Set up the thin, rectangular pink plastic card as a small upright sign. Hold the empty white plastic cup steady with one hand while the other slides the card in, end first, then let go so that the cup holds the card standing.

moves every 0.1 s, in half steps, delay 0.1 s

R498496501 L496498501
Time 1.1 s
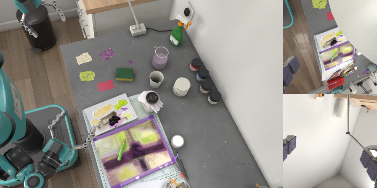C562 R463722334542507590409503542116e398639309 L425705425541590485584470545116e297642403

R498500509495498497500 L499494496501502498500
R499506519489494493500 L500488487503504497500
R501516533481490487500 L504480478505508494500
R505522544473486481500 L509476472506510492500
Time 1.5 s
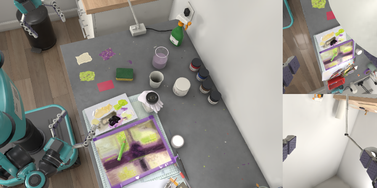C562 R464722335541508591409505541116e398639310 L425705424541590485584469544116e296643403

R508528554467484479500 L514474471505514490500
R507528558464482477493 L519476472505514490500
R507530558464484475500 L522478477505516490500
R506530557465482475484 L523480481505514490497
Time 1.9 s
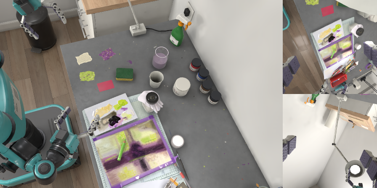C562 R465727344535520592407523530116e398638314 L428701419544588486585463537116e295643407

R506530557465482475500 L527482484505514490500
R508530554466482477492 L527482486505514490495
R506528555465484475500 L527484486505514490500
R506528555465484475491 L527484486505514490500
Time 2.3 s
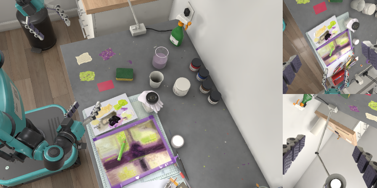C562 R467734355528535589411543511092e396636320 L434698415548586485586456527111e297642409

R505528553465482475500 L528486488505514490500
R505526553465482475492 L530486487505514490497
R506526550467482474500 L530486487506514492500
R506526550467482474492 L530486487506514492500
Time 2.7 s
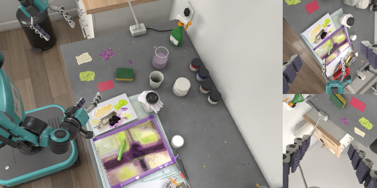C562 R468739364525549583418557491075e393634326 L439696413552584484585451518108e299640411

R506526550467482474500 L528486490508514491500
R506526550467480474491 L528486490506514492496
R504524549467480474500 L528486488506514492500
R505524546469480474492 L530486487506512492500
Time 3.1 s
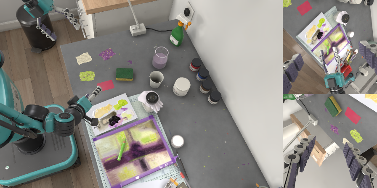C562 R470745373524561576431565470057e390634330 L445694411554583483584447508104e303639413

R505522546469480472500 L530488487506512492500
R505522546469480472492 L530486489508512491497
R505520546469480472500 L530488489508514491500
R505520544469480474492 L530486489508514491500
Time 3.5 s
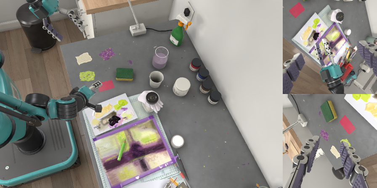C562 R471749382527570566447568449041e389633334 L451692409556581483582443499101e307637414

R505518544471480473500 L528488488507512494500
R504518543471480473491 L528488488507512494496
R504518543471480471500 L530488487507512494500
R506516540469480472495 L530488489506512492500
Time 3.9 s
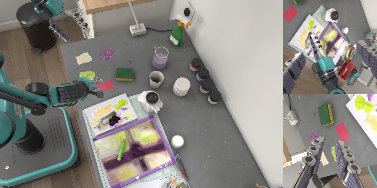C562 R472753389531576556465564432023e388633337 L456690407558580482579440490097e312635415

R506516542469480472500 L530486487506512492500
R506514542469478474500 L528486488507514494500
R504514543471478473500 L528488488508514493500
R506512540471478473500 L530488487508512493500
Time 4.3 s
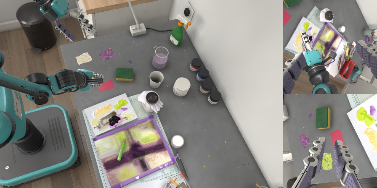C562 R473756396537580547482556419018e389634340 L461689405559578481576438483097e316634415

R504512541471478473500 L530488487508512493500
R504510541471478473500 L530486487507512494500
R504510543471478473500 L528488488507512494500
R504508543471478471500 L528488488507512494500
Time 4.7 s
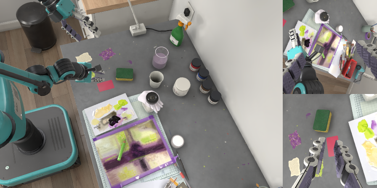C562 R474759404546581538505540408018e391635345 L467687403561577480572436473097e321633416

R504508543471478471500 L528488488508512493500
R504508541471478471500 L528488488508512493500
R504508541471478473500 L527488486507512494500
R504508541471478473500 L530488487507512494500
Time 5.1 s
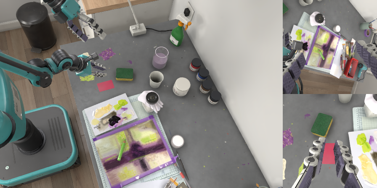C562 R475761411555578530523521405018e394637352 L473686401562576479568435465097e326632416

R503506537474480476500 L526490488507510494500
R503504530479484479500 L522490489507508494500
R501502518485490486500 L512492492503506497500
R498498509 L505494494501504498500
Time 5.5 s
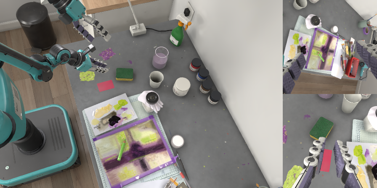C562 R476763418563573526535503406018e397640360 L478684399563575479563435458097e330632416

hold
hold
hold
hold
hold
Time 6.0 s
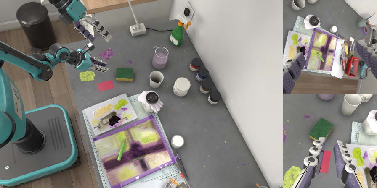C562 R476763418564572525536500407018e397640361 L478684399563574478562434457097e331631416

R498496499 L498496499
L495494497
hold
R498496499
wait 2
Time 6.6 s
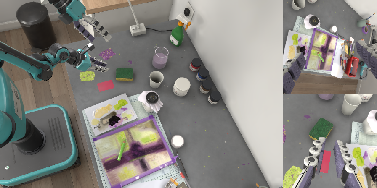C562 R476763418564572525536500407018e397640361 L478684399563574478562434457097e330632416

hold
R499504498e502508501 L498504499e504508499
R499516498e502520501 L498516499e504520499
R499532498e502536499 L498532501e504536499
R498546501e503548503 L498546501e504546499
R498558501e509558510 L498558501e504550501
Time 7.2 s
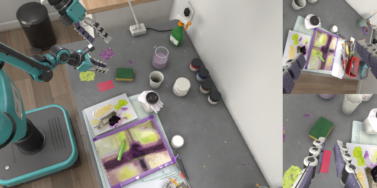C562 R476766418564572525536500407018e397643361 L478687399563574478562434457097e330634416

R498558501e509558510 L498560499e504550501
R498554499e506556507 L498554499e504550501
R498548499e502552501 L498550499e504550501
R498544499e499550498 L498544499e504550499
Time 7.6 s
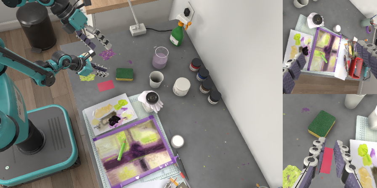C562 R476776418564572525536500407018e398653363 L478697399563574478562434457097e330643416

R498544499e499550498 L498546499e504550501
R500546500e502552499 L498546499e504550501
R499548498e502552501 L498548499e504550499
R500548500e502552501 L498546499e504550499
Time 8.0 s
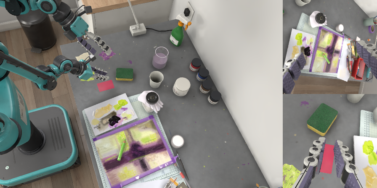C562 R476785418564572525536500407018e398662362 L478706399563574478562434457097e330652416

R498548499e502552501 L499548498e504550501
R498546499e500552500 L498546499e504550499
R498546499e499552498 L498546499e504552499
R498546501e499552498 L498546499e502552499
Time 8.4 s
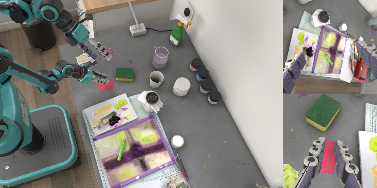C562 R476792418564572525536500407018e398670363 L478714399563574478562434457097e330661416

R498540501e496548495 L498542499e504552499
R498530501e493540492 L499530498e504544499
Re494524493 L498514499
R498504499
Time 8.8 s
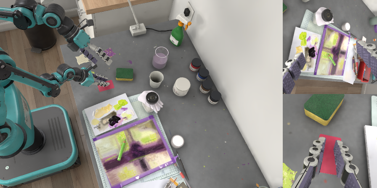C562 R476801418564572525536500407018e397679362 L478722399563574478562434457097e330670416

hold
hold
hold
R499498498
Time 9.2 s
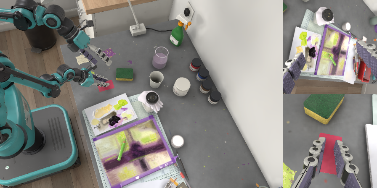C562 R476802418564572525536500407018e396680361 L478723399563574478562434457097e330671416

hold
R502500499
R506504500
R509506502
R508508500499500498500
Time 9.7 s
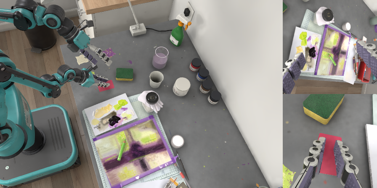C562 R477803418564572525536500407018e397680361 L478723399563574478562434457097e330671416

R508506500
R506508500
R506508500501500498500
R504510501
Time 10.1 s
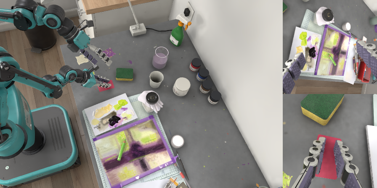C562 R478804419565572525536499407018e399682363 L478723399563574478562434457097e330671416

R502510499
R500510500500502500500
R499508498
R498508499
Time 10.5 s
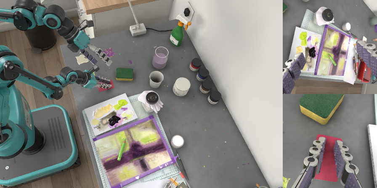C562 R479807419566571525536500407018e401683365 L478723399563574478562434457097e330671416

R498496499500500500500
hold
R500496500
hold
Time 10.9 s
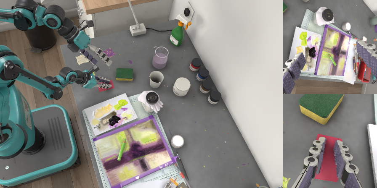C562 R479806419566571525536500407018e401683365 L478723399563574478562434457097e330671416

hold
hold
R498502499
R498506499
R488506495499500502500
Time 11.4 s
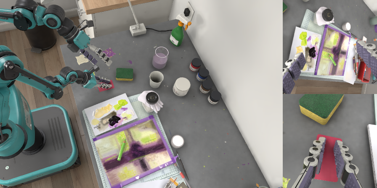C562 R479807419566571525536500407018e401683365 L478723399563574478562434457097e330671416

R479506492498500507500
R461504487495500512500
R444504481494502516500
R426504474494502521500
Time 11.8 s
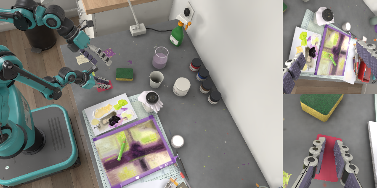C562 R477807418565572525536500407018e400683365 L477723399563574478562434457097e330671416

R414504469492502523500
R409506466491502526500
R407506467491502528500
R405506468491502528500
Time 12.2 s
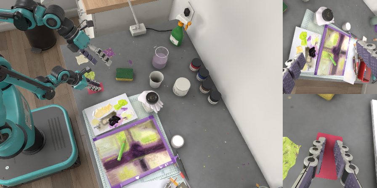C562 R464806413556580521535500406018e393678359 L477723399563574478562434457097e330671416

R407506467491502526500
R414506469490502524500
R426506474492500521500
R442506480495500518500
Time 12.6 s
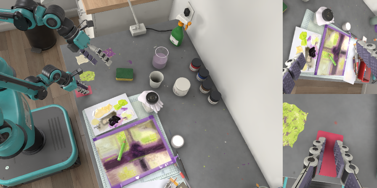C562 R448806408545588516533500406018e385675352 L477723399563574478562434457097e330671416

R458506485496500514500
R474506491
hold
hold
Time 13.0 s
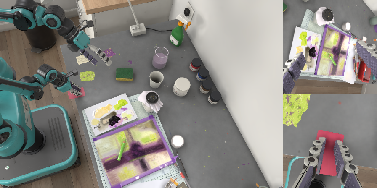C562 R441806405538592513533500406018e382673349 L478723399563574478562434457097e330671416

hold
R495492497
R495482497501500502540
R488480495501500502540
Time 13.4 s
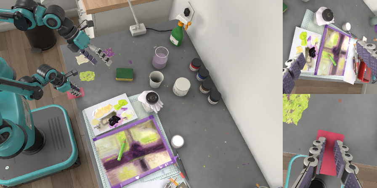C562 R440806405537592513533500406018e382673348 L478723399563574478562434457097e330671416

R477484492500500500540
R463490488500500500540
R454496484500500500520
R451502483
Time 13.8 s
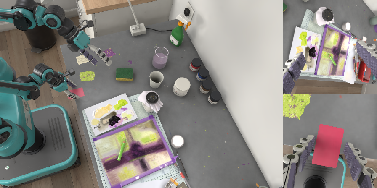C562 R436804403537592513533500406065e378672344 L478723399563574478562434457097e330671416

R454512484
R468522491
R482530495
R496530499
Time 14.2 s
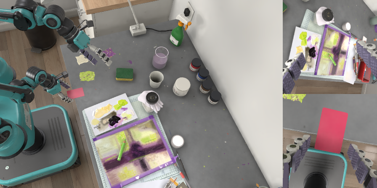C562 R429807401537592513533500406073e377672343 L478723399563574478562434457097e330671416

R499524498
hold
R499504498
hold
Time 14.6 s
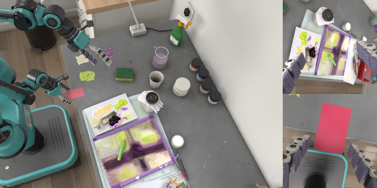C562 R429811401537592513533500406073e381673350 L478723399563574478562434457097e330671416

hold
hold
R498498501501502502476
hold
R498498501500500500500
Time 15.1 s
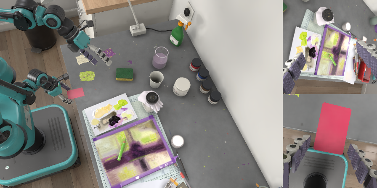C562 R429811401536592513533500406073e381673351 L478723399563574478562434457097e330671416

hold
R498496499
R499496498500500500500
hold
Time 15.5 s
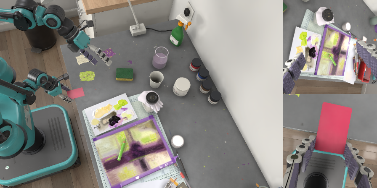C562 R429811401536592513533500406052e381674351 L478723399563574478562434457097e330671416

hold
hold
R498478501
R498458501
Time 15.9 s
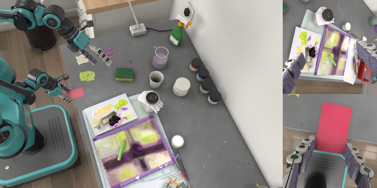C562 R429811401536592513533500406052e381673350 L478723399563574478562434457097e330671416

R505450503
R518456505
R549468517
R577478529
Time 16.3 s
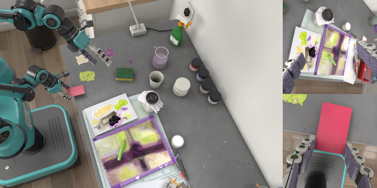C562 R431803401536593513533500406052e375671341 L477723399563574478562434457097e330671416

R603480538
R615476543500502500500 L501496504502502499500
R618464538506506505500 L511494517511508503500
R615454531512510511500 L525492534520514505500
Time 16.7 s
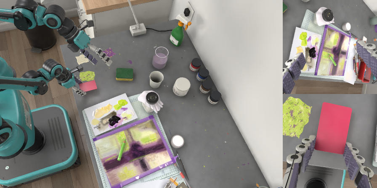C562 R446801407535593513533500406052e380672345 L478723399563574478562435457097e330671416

R605452515520516517500 L534492544527516507500
R590458503525520522500 L534496544526516505500
R577464492530524524500 L528498540524514505500
R569466488530526524500 L525502534522514504500
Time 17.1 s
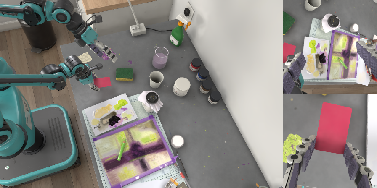C562 R467793411525595520522515404052e386673346 L483723407558580484559444442097e338671416

R567464487531526526500 L524506532521512502500
R567462488529524527500 L524510531521512502500
R569456488527524529500 L522516531523512501500
R570452490526524530500 L519520530523514500500
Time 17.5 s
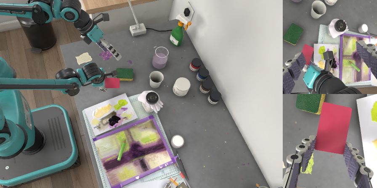C562 R477788410515593532506532405052e392675345 L487724412556582489556453432097e344671416

R572450489524526531500 L519524530523514500500
R572446491524526531500 L519528528522514498500
R573444493524526532500 L520534525522514498500
R574444495524526532500 L519540523522514496500
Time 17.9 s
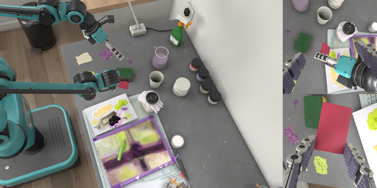C562 R492778408502589546482545413052e401677345 L492729418555583496549464421097e349672416

R574446497522526533500 L518544520520516496500
R575446499520526532500 L518548520519516494500
R573448499518528532500 L517552516517518495500
R573452501516528533500 L519556515517518493500
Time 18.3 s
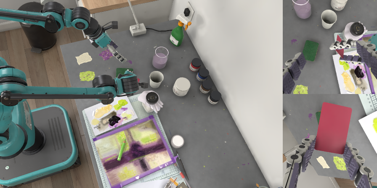C562 R505769408492582557459550423052e412682344 L495738421557582501540473412097e352672416

R572454504516530533500 L520560513516520491500
R570458504516530533500 L522562510516520491500
R568462505514530533500 L526566509516520491500
R566464505514530533500 L528568509516520489500
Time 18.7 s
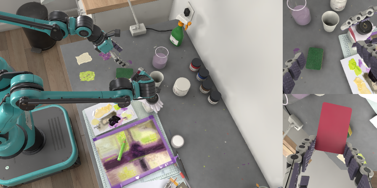C562 R518762408487574566437545437052e423689344 L500749424561579502528480406097e356673417

R565468508513530536500 L533570507514520490500
R561472509513530536500 L538570508513520488500
R557474508510530535500 L542568507513520488500
R553476509510530535500 L545568505513520488500
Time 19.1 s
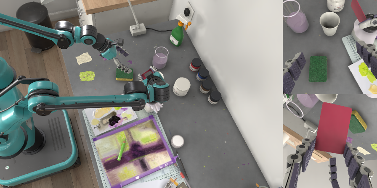C562 R530757409484566573418533453052e434699344 L506762425567575500515487402097e364675417

R545476512510530535500 L548566507513520488500
R541480511511530536500 L552566508511520488500
R536488510511528536500 L561568507511520486500
R532498509510526535500 L564568506511520486500
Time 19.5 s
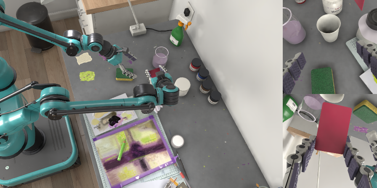C562 R537754411484560579407518468052e441708344 L514773426571570498504494400097e376680419

R524518510508522527500 L564562504509516489500
R514532506506514519500 L555552503506510492500
R505528503503508510500 L534532501
hold
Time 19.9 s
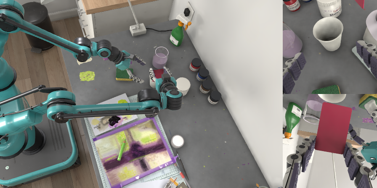C562 R543757413485552584402501482052e446714344 L526785427576565494493500400097e390688421

R496500501 L500500500
hold
hold
hold
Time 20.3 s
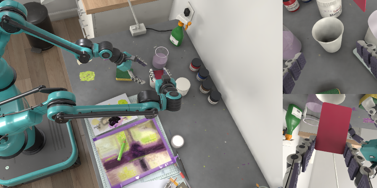C562 R542758413485552584402500483052e446715343 L527786427576565494493500400097e393690421

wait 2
R497496503 L499494502
L499494502500502500500
L499496502
hold
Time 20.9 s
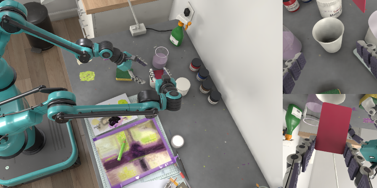C562 R543758413485552584402500483052e446715344 L527786427576565494492500400097e392690421

hold
hold
L508508498
L520520496
L536534494500498500500
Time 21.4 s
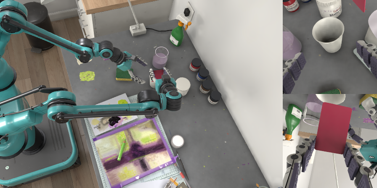C562 R542758413485552584402500483052e446715344 L528787427576565494492500400097e393690421

L546542495
L552546493
L552546493
R498500507 L546538495
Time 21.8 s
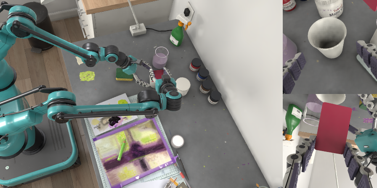C562 R543758413485552584402500483052e446715344 L535794426576565494493500400097e401697421

R498504513 L537530497
R499508523 L527520498
R498512530 L516514499
R499514534 L508506500
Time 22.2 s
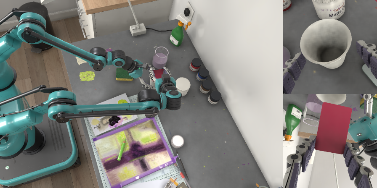C562 R543759415485552584402500483052e446716344 L543801425576565494493500400097e407704421

R500516535 L502500499499500498469
R500516535
R500516535 L498496501
R501516533 L499496502500500500500
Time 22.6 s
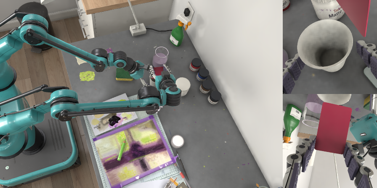C562 R543762420485552584402500483052e447719347 L544802425576565494493500400097e408706421

R501516533
R500512529
R499510523
R498504513
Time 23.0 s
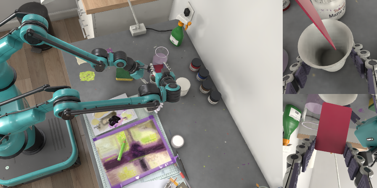C562 R544766426485552584402500482052e448722350 L544802425576565494493500400066e408706421

hold
hold
hold
R499504504502500501500
R500512506504500501500
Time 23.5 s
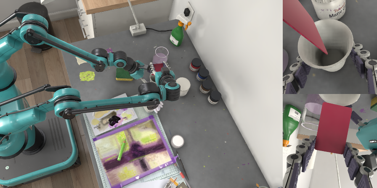C562 R544767428485552584402500483052e449723350 L544802425576565494493500400066e408706421

R500526506506498500500
R499536504506498500500
R500542500
R499544498
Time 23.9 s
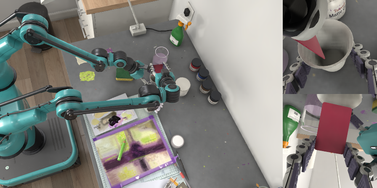C562 R544770429484550585402500482052e450726351 L544802425576565494493500400066e408706421

R499544496
R497544497
R497540497
R498534499
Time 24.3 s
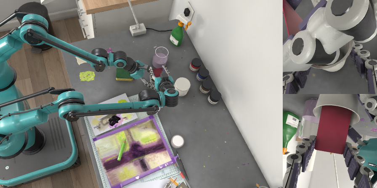C562 R544779428484549586402500482052e451729351 L544802425576565494493500400066e408706421

R498524499
R498516499
R498508501
R498502501500500500517
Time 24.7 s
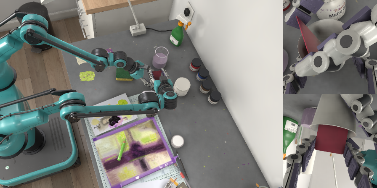C562 R544785428484549586402500482052e452732351 L544802425576565494493500400066e408706421

hold
hold
hold
hold
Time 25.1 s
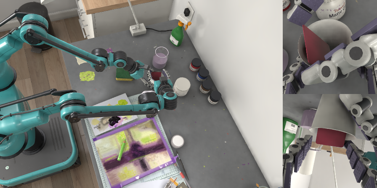C562 R544786428484549586402500482069e452732351 L544802425576565494493500400066e408706421

hold
R498482494 L498496501500500500530
R500466485
R503446468
R505432453 L496494499
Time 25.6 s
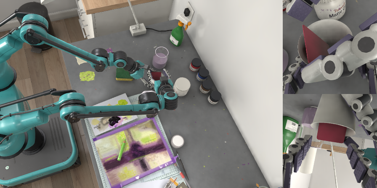C562 R545783426484549586402500482069e452731350 L544802425576565494493500400077e408706421

R509420433 L485486500
R512416419 L471474502
R510426422 L449456505
R507442438 L431440508
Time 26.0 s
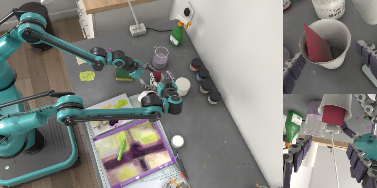C562 R547772417484549586402500482069e451727345 L542800425576565494493500400096e407704421

R502466464 L421432509
L419430509
L431440506
R499496502 L445452506
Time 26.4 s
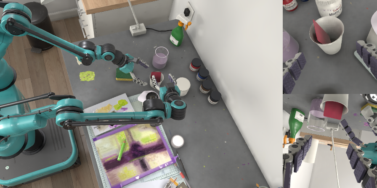C562 R548765408484549586402500482069e452726342 L528788426576565494493500400096e396692421

L468470503
hold
hold
hold
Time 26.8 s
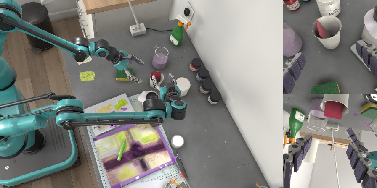C562 R548765408484549586402500482069e452726342 L523784426576565494493500400096e389687421

R496496501
hold
hold
hold
hold
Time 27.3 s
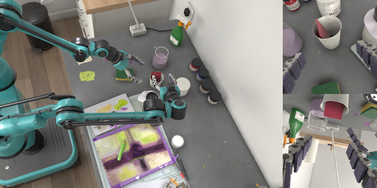C562 R548765408484549586402500482069e452726342 L523784427576565494493500400096e389687421

hold
hold
hold
hold
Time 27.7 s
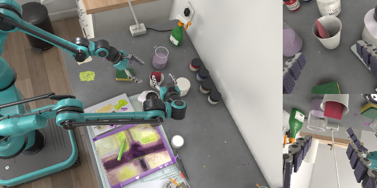C562 R548765408484549586402500482069e452726342 L523784427576565494493500400096e389687421

hold
hold
hold
hold
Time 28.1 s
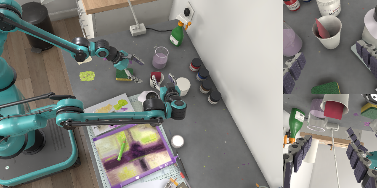C562 R548765408484549586402500482069e452726342 L523784427576565494493500400096e389687421

done
